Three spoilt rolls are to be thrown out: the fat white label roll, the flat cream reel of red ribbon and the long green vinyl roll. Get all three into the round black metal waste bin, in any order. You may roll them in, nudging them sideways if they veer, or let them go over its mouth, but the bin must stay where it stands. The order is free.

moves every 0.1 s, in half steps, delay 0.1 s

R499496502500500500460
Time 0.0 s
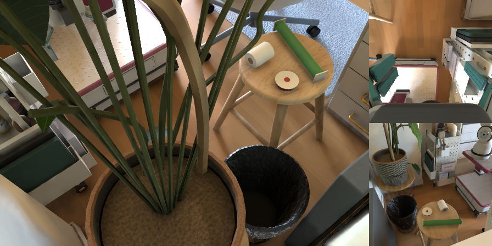C558 R427641395500600499420500440120e408512449

R511500505500500500460
R530504511500500500460
R553508518500500500469
R574512525500502500500
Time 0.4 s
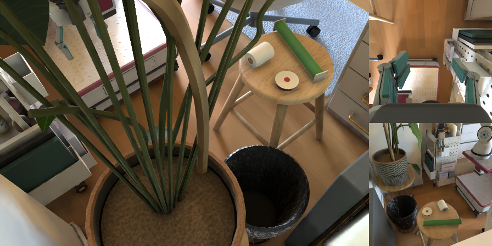C558 R433642396500600500420500440076e411512447

R589516530
R597518532500504500500
R601520533500506500500
R601520533498506499500
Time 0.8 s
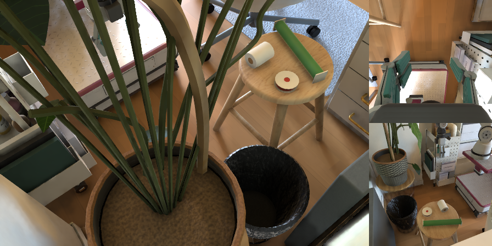C558 R452646402500600500418499443076e418514444

R601520533498506499500
R603520534501508498500
R601520533501508498500
R603520534501506498500
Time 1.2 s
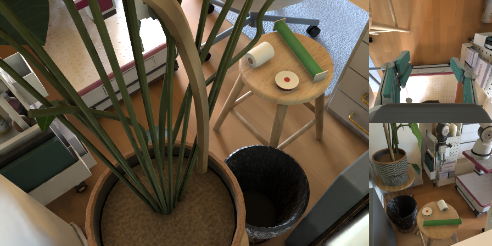C558 R477652409500600500415499448076e436518439

R603520534500506500500e567528485
R601520533500506500500
R601520533499506498500
R603520534499508498500
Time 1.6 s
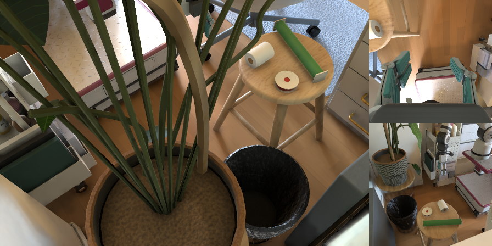C558 R497657415499600500413499451076e448523437

R603522534501508498500
R603522534501506498500
R599522532500506500500
R599522532498506499500
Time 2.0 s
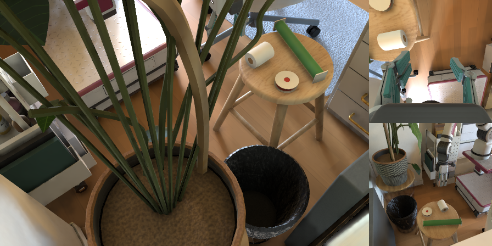C558 R522663423499600500410499457076e468534438

R601524533499506498500
R601524533501508498500
R599524532501508498500e564558511
R601526533499506498500e562562515
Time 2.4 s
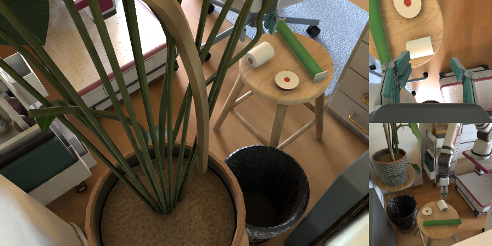C558 R542669429499600500408499461076e480542440

R601528533499504498500
R597530532500504500500
R589532530
R578534526499502498500
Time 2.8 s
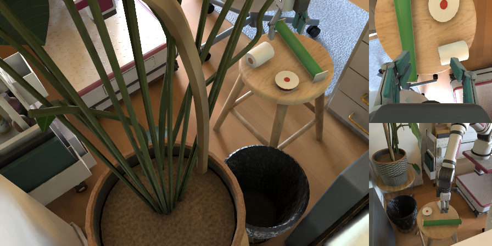C558 R566677436499600500406499465076e498562445

R559530518
R538526512
R518518503
R506506502
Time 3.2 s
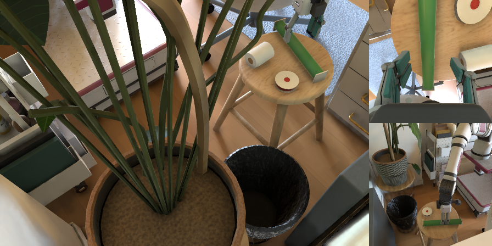C558 R575683439499600500406499465076e503571448

R500496500
R498494499
hold
hold
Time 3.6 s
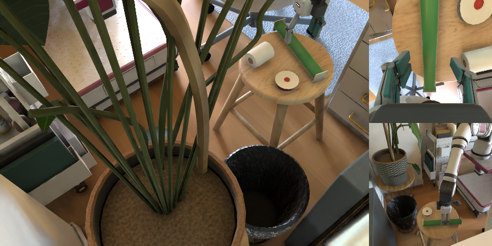C558 R576684439500600500406500465076e504572449

R498494499
R496492499
R496492499
hold
hold
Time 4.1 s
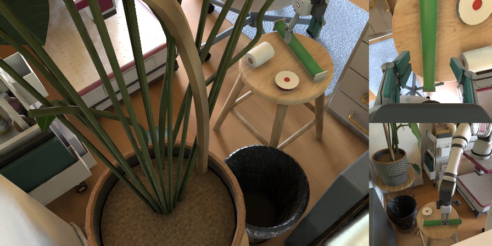C558 R575683439500600500406500465076e503572449

R501512498
R503528497
R503540497
R504544499
R502538501
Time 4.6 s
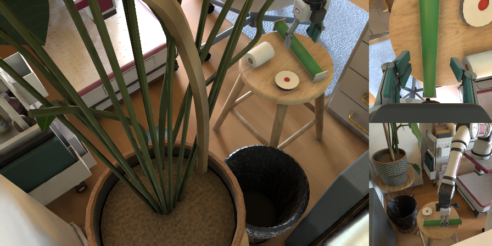C558 R576689438500600500406500465076e505577448

R500528500
R498516499
R499508502
R499500502
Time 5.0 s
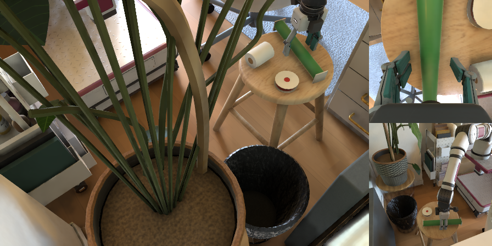C558 R576697438500600500406500465076e507582448

hold
R498496499500500500460
R498496499500500500460
R498496499500500500460
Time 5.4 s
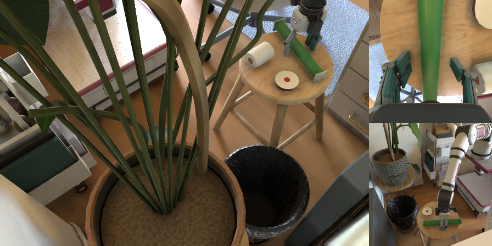C558 R576697438500600500406500465070e507583449

R498494501500500500460
R499496502500500500490
R500496500500500500490
R498496499500500500490
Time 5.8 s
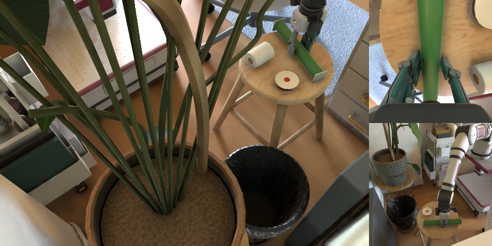C558 R577697438500600500406500465039e507583449

hold
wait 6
R499496502
hold
hold
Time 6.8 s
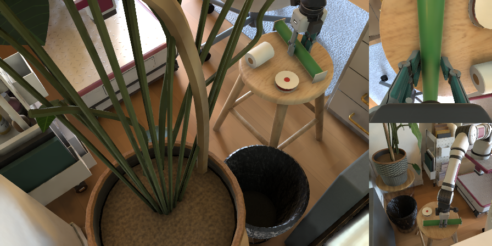C558 R576697438500600500406500465039e507583449

hold
R499474498
R498450493
R498426480497500497500e480448490
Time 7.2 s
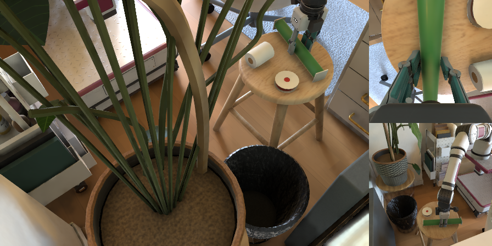C558 R576693438500600500406500465039e506580448

R496416465489500495500e478438491
R496414444480498490500e477428506
R492420431472498487500e478426518
R489432421467498486500e478432523
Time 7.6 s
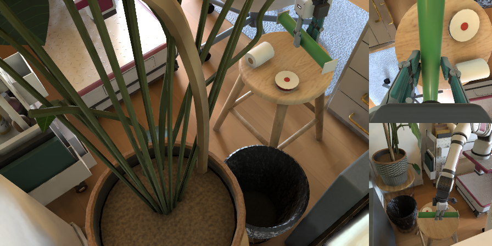C558 R576678429505599489407501464039e502568448

R484444416463498484500
R483454413463498484500
R481462413465498485500
R478468409463498484500
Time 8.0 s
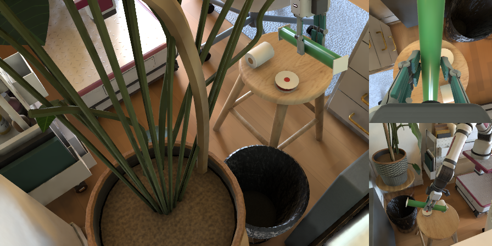C558 R572667410516592464407502462039e498555454

R474474406463498484500
R476482415467498486500
R474486421469498486500
R474492427471498487500
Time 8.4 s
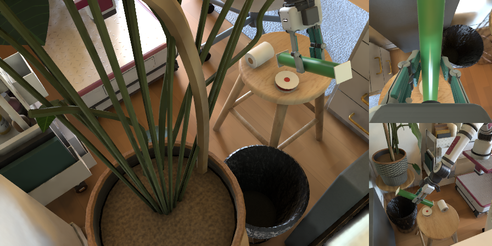C558 R567663391526578443408502460039e501553465

R474496434472500487500
R476498436472500487500
R475498432469498486500e549662592
R471504424467498486500e538680568
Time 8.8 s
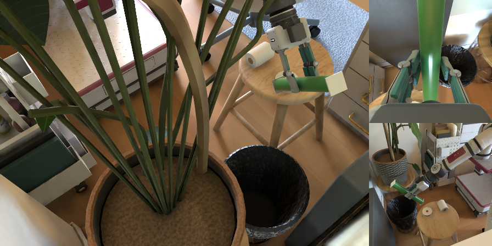C558 R561664377532563430409502459039e511571485

R466516419467496486500
R461530415471496487500e507676498
R459548416478498491500
R457564422
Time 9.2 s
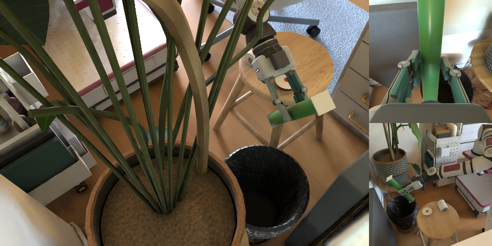C558 R552671357539543419409501457039e516613489

R460580433494498498500
R466588448
R471600460
R475606471e467580456
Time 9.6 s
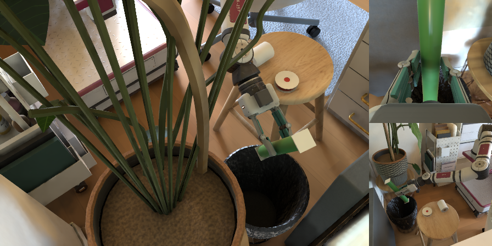C558 R545687346540541418410500457039e513629480

R481606481e469564459
R488594490e473554466
R491580495e477542472
R494558498e481530480
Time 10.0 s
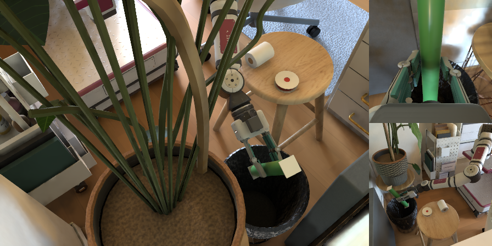C558 R542711342539541418410500457039e505645470

R498532501
hold
hold
hold
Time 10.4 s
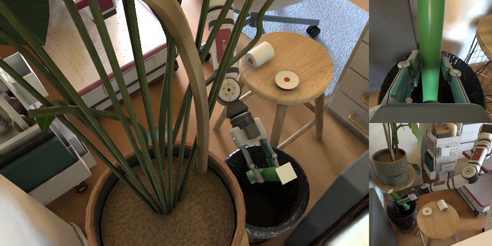C558 R542715342540541418410500457039e504648469

R498496499
R498496499500502500540
R500496500500500500540
R499496502500500500540
R498496501500500500540
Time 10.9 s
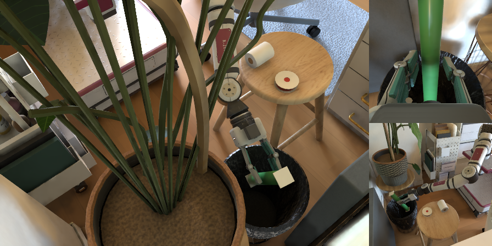C558 R542715342539541418410500457071e504648469

R500496500500500500529
hold
hold
hold
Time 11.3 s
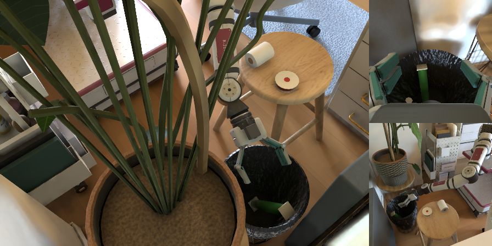C558 R542716342539541418410500457110e504648468

hold
hold
R499474504502500501500
R498452512504500501500e532432504
R500434534509498505500e546390512
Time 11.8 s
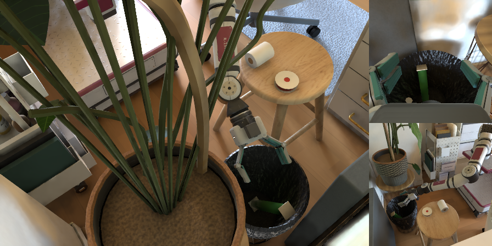C558 R542712342539542418410500457110e505646469

R498434554515498511500
R501436571524496516500
R501446580532496518500
R501452586533496521500
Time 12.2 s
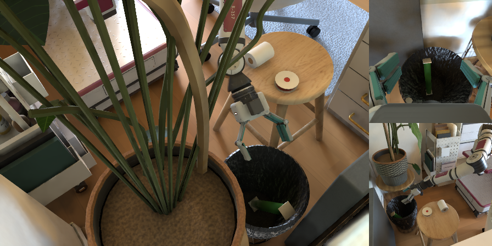C558 R542699354537555425411499455110e514618472

R501458590535494521500
R501462592535494521500
R500464590535494521500
R500466594537494522500
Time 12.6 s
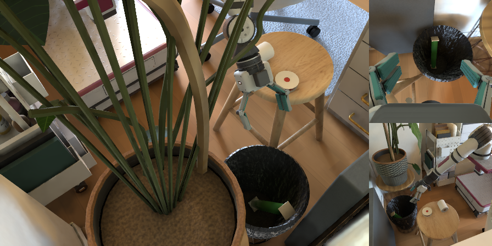C558 R543691376529579446413497450110e510574464

R501468592535494521500
R503468593533494521500
R502468595535494521500
R500470594535494521500
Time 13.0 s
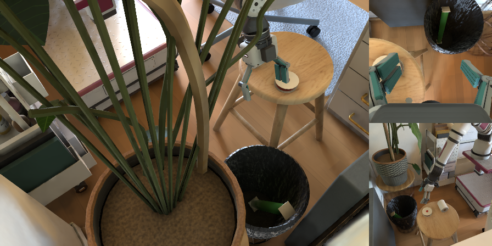C558 R543686394519592465416497447110e498557451

R500472594536494519500e443486420
R500478602536494519500e461500438
R500482602534494519500
R500490601526496516500
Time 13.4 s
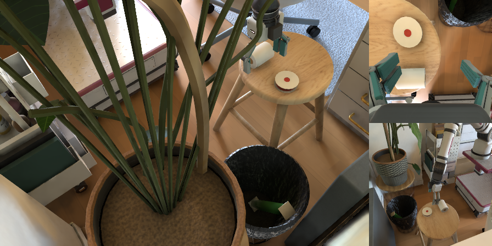C558 R544681415507599489418499442110e486552436

R499500585518498510500
R500510563511500505500
R499518537
R499512516
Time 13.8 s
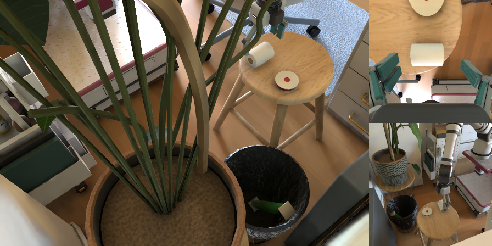C558 R545682431500600500419500441110e487553436

hold
hold
hold
R500512500500498500500
R502528501
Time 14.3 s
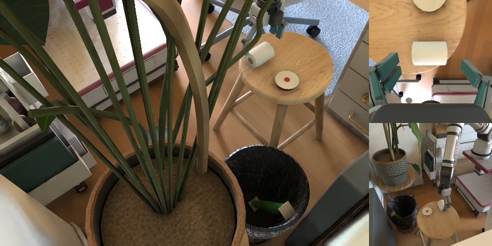C558 R545685432500600500419500441110e489556437

R501538502500498500500
R499540502
R498536499
R498526499
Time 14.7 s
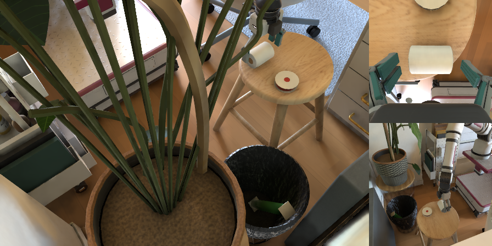C558 R545693432500600500420500440110e492561436

R500516500
R500508500
hold
hold
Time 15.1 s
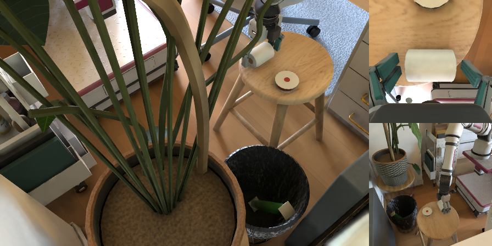C558 R545697432500600500420500440110e494564436

R500496500500500500460
R500496500500500500460
R498496501500500500460
R498496501500500500460
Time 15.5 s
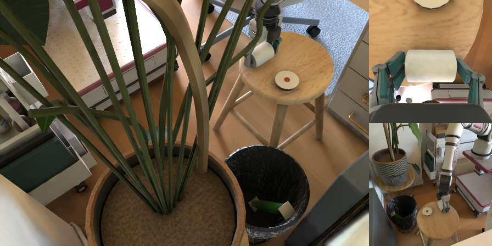C558 R545697432500600500420500440079e494564436

R498498499500500500490
R500496500500500500490
R500496500500500500490
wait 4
R499478498
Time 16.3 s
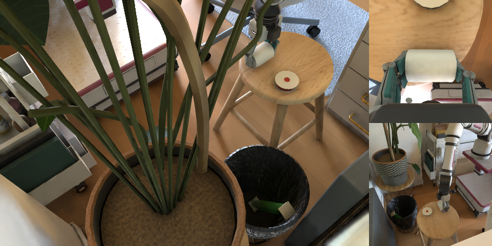C558 R545697432500600500420500440073e494564436

R499456491499500498500
R498440472497500497500
R496436451495500496500
R496450424492500493500e465476472
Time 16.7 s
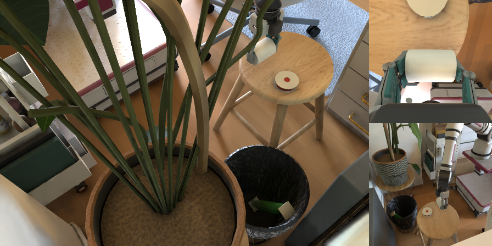C558 R545688428501600498420500440073e491559436

R498470405489500488500
R498490399487500488500
R497500394485500487500
R498512397485500487500
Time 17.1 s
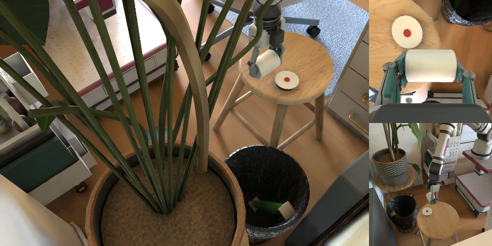C558 R545684408509599490420501440073e484556430

R498518399485500487500
R498524399483500486500
R498528399484502485500
R498532403484502485500
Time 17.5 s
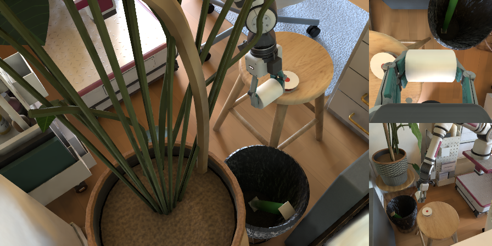C558 R544689385518596479420502440073e482561424

R498534403485500487500
R498540405485500487500
R499544410483500486500
R497552413483500486500
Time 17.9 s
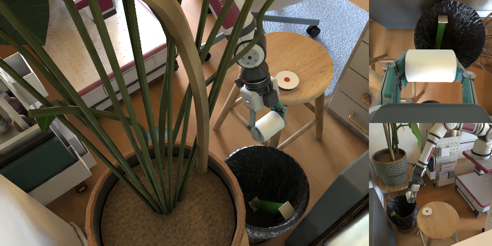C558 R543700362527591468420503440073e482576417

R500556418483500486500
R499566422485500487500
R500572433487500488500
R500570452490500491500
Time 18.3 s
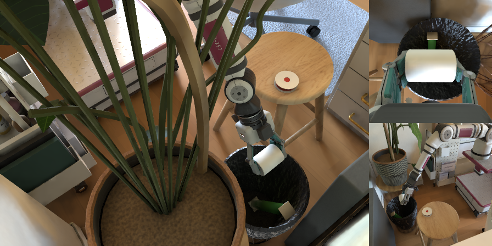C558 R542712347534585460420503440073e483589414

R500568466
R501554482497500497500
R500538494
R502516501
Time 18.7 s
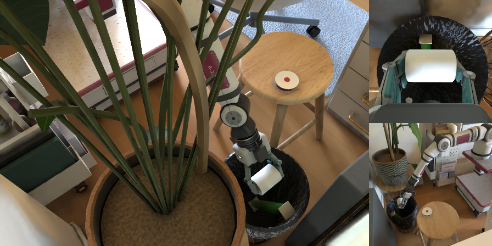C558 R542726340537582457420504439073e481608411

hold
hold
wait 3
R501496502
hold
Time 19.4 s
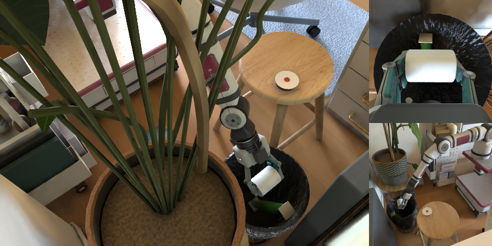C558 R542728340537582457420504440073e481611411

hold
hold
R500496500500500500532
hold
hold
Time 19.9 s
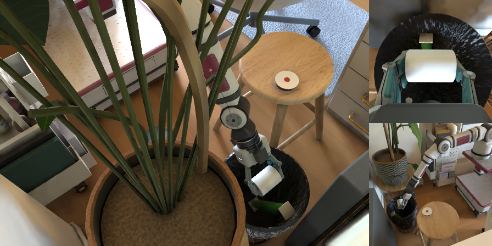C558 R542728340537582457420504440083e481612411

hold
hold
hold
hold
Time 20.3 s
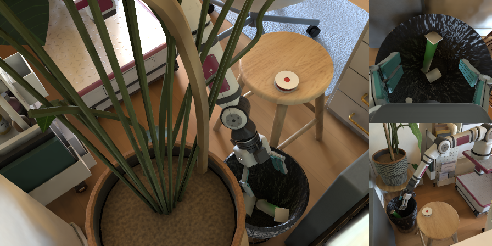C558 R542728340537582457420504440106e481612411

hold
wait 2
R498494501
hold
hold
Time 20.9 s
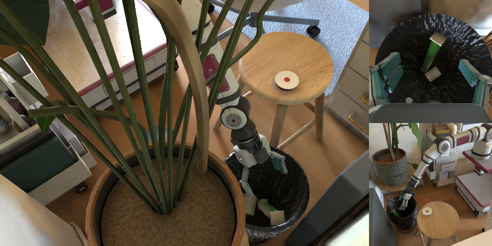C558 R542728340537582457420504440106e481611411

hold
R499478502
R500456506502500501500
R504434516503500503500
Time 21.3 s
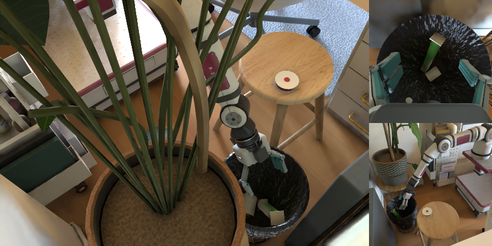C558 R542725341537582457420504440106e481610411

R506424527508500509500
R512418543513500512500
R515420559517500514500e480424492
R519426573518498516500e482436497
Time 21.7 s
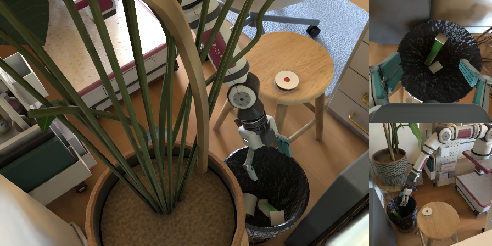C558 R545708350531588464420503440106e480589411

R520434577518498516500
R523440582518500516500
R523444589520500517500
R524450591520500517500
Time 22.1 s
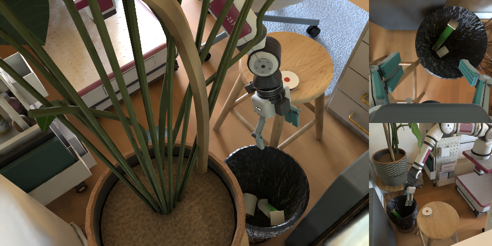C558 R549696364521594474420502440106e480580413

R524458591520500517500
R526462594520500517500
R526464598520500517500
R526468598518500516500
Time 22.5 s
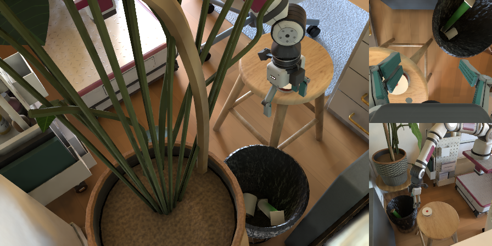C558 R556687387509599490420501440106e485574420

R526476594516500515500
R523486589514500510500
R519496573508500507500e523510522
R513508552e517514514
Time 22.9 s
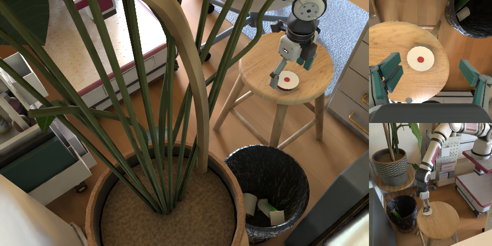C558 R562685405501600499420500440106e490575426

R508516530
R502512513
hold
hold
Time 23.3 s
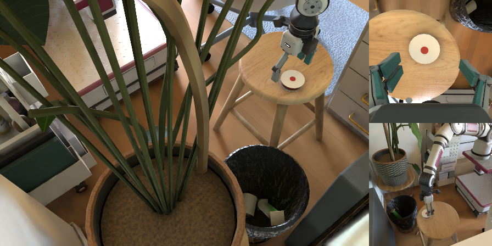C558 R563688409500600500420500440106e492577427

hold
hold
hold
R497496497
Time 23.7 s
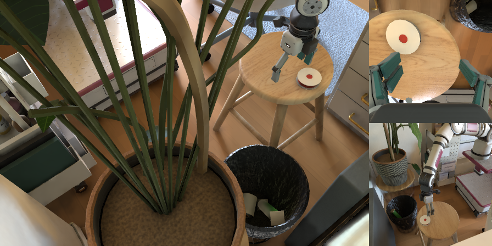C558 R563688409500600500420500440106e492577427

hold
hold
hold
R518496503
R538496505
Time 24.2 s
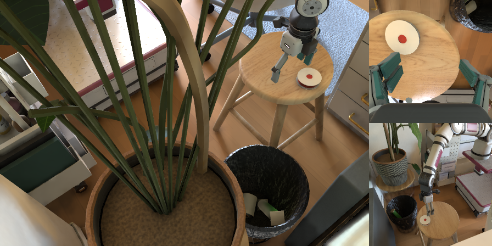C558 R563688408500600500420500440106e492577427

R552498508
R558500507499500498500
R555502506
R542502505
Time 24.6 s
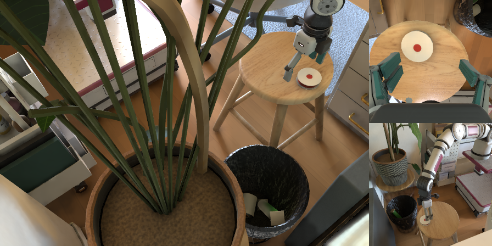C558 R575688409501600499420500440106e499589432

R524510503
R508520502
R500526500
R500528500
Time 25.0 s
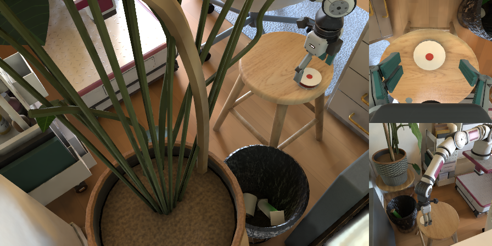C558 R579691410501600499420500440106e502595435

R498522499
R498518501501500498500
R500510500
R498506499
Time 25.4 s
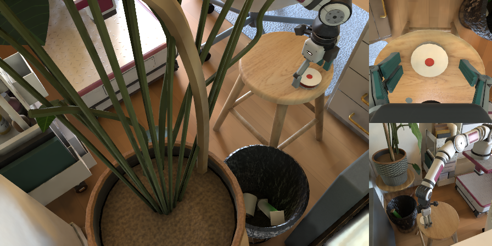C558 R579698410501600499420501440106e502600435

hold
hold
hold
R500496500500500500460
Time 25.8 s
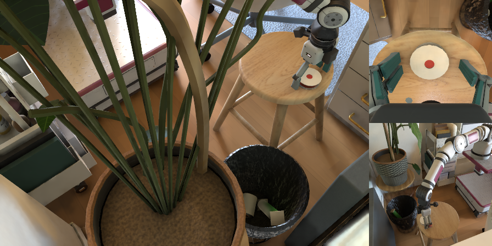C558 R579698410502600499420501440106e502600435

R499496502500500500460
R499496502500500500460
R498494499500500500460
R498496499500500500490
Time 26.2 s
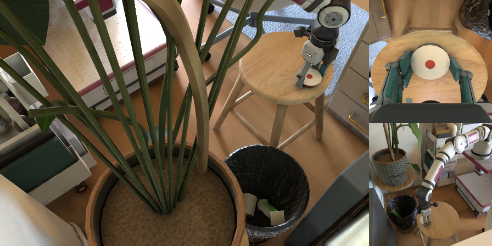C558 R579698410501600499420501440068e502601435

R498496501500500500490
R499496502500500500490
hold
hold
hold
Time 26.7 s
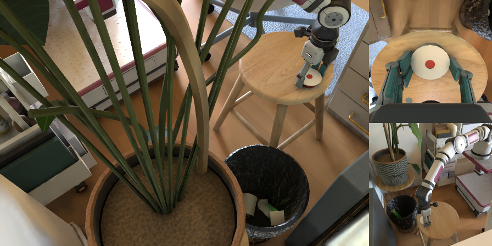C558 R579698410501600500420501440068e502601436

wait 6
R496474499498500499500
R494452494499500498500
R484436472497500495500
R470440449495500496500
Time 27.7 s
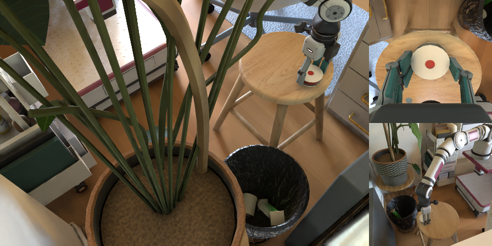C558 R578692409503600498420501440068e501595434

R460456425490500493500
R450482411486500490500e453454450
R446504404487500488500
R448518404487500488500
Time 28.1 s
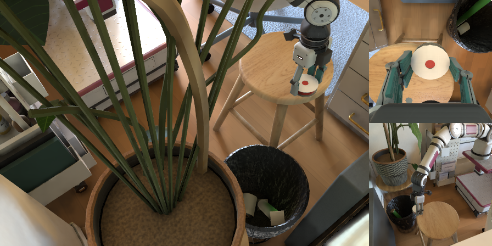C558 R567687389510599489420501440068e490581423

R449528407485500487500
R451534408483500486500
R450540409485500487500
R452546412485500487500
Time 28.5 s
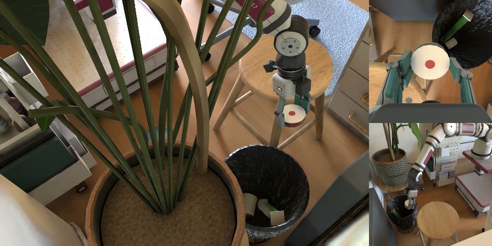C558 R558694372518596480420502440068e485581417

R453550414485502487500
R456556419485500487500
R459562423485500487500
R462570428485500487500
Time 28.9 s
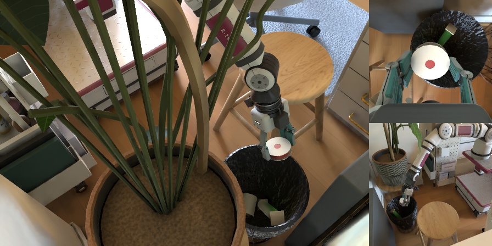C558 R548706353526592470420503439068e479588411

R471570445488500490500
R479566460492500493500
R489552476
R495540488
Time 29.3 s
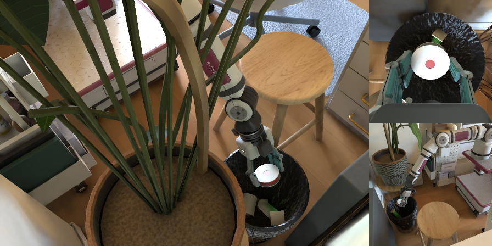C558 R541721342531588464421503439068e476603407

R499520498
hold
hold
hold
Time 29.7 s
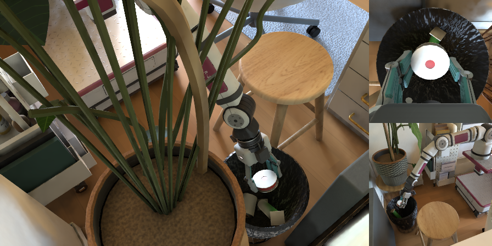C558 R541726341532587463421503439068e475610407

hold
hold
R501496502
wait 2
R500496500
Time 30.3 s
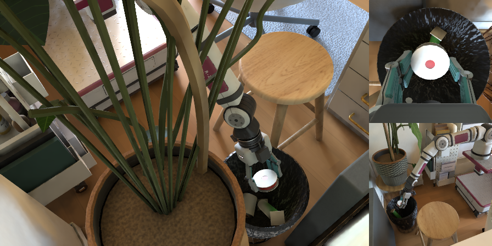C558 R541726342532588463421503439068e476610407

hold
hold
R499496502500500500537
hold
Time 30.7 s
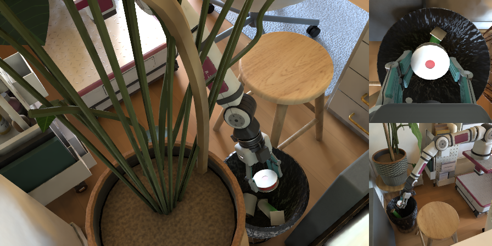C558 R541726342532588463421503439068e476610407

hold
hold
hold
hold
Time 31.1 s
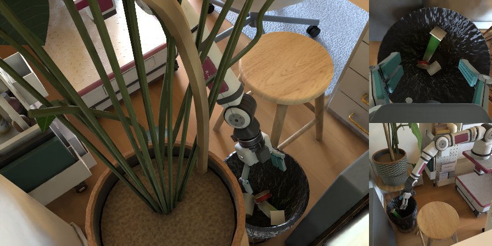C558 R541726342531588463421503439105e476610407

R498484501
R496466505501500502500
R491444510508500507500
R481432519517500514500e469446478
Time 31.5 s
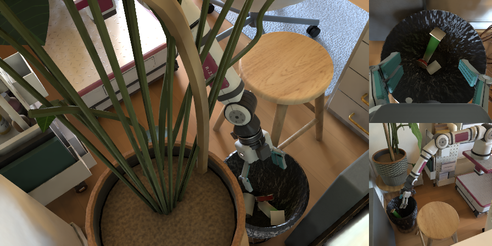C558 R541720343530589466420503439105e475604406

R473420527521500519500e464444474
R470418535526500523500e469446484
R465418539528500525500e476450490
R462418543530500526500
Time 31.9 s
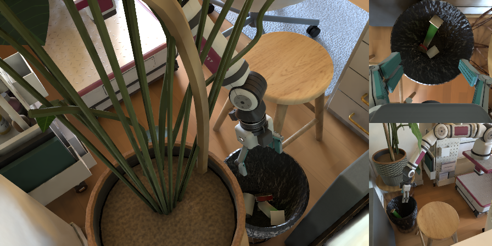C558 R536706349517596479420502440105e470594403

R462420541526500523500
R465430538523500520500
R471442533517500514500
R478456525510500507500
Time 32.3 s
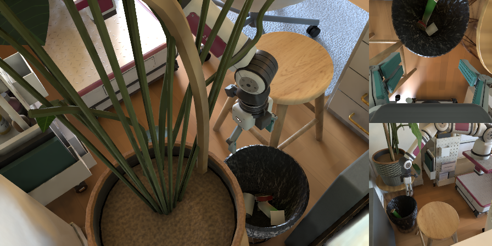C558 R528690357503600496420500440105e466584403

R485470516505500504500
R491484508
hold
hold
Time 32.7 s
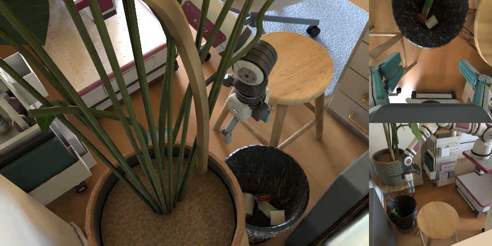C558 R526686360501600500420500440105e464578403

hold
hold
hold
R498496499
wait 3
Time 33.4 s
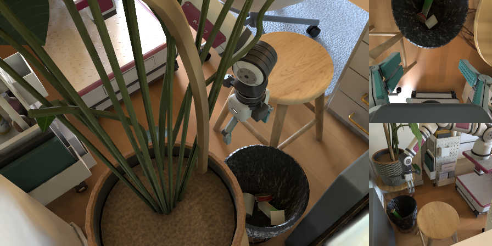C558 R526686360500600500420500440105e464578403

hold
hold
hold
hold
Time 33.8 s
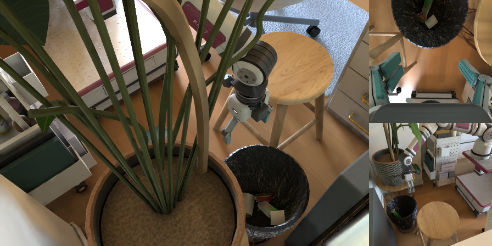C558 R526686360500600500420500440105e464578403

hold
hold
hold
hold
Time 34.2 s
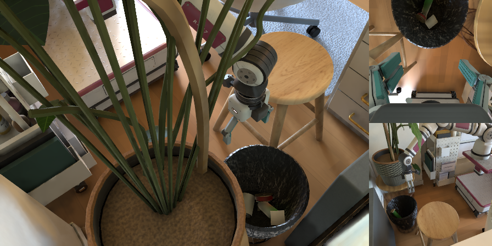C558 R526686360500600500420500440105e464578403

done
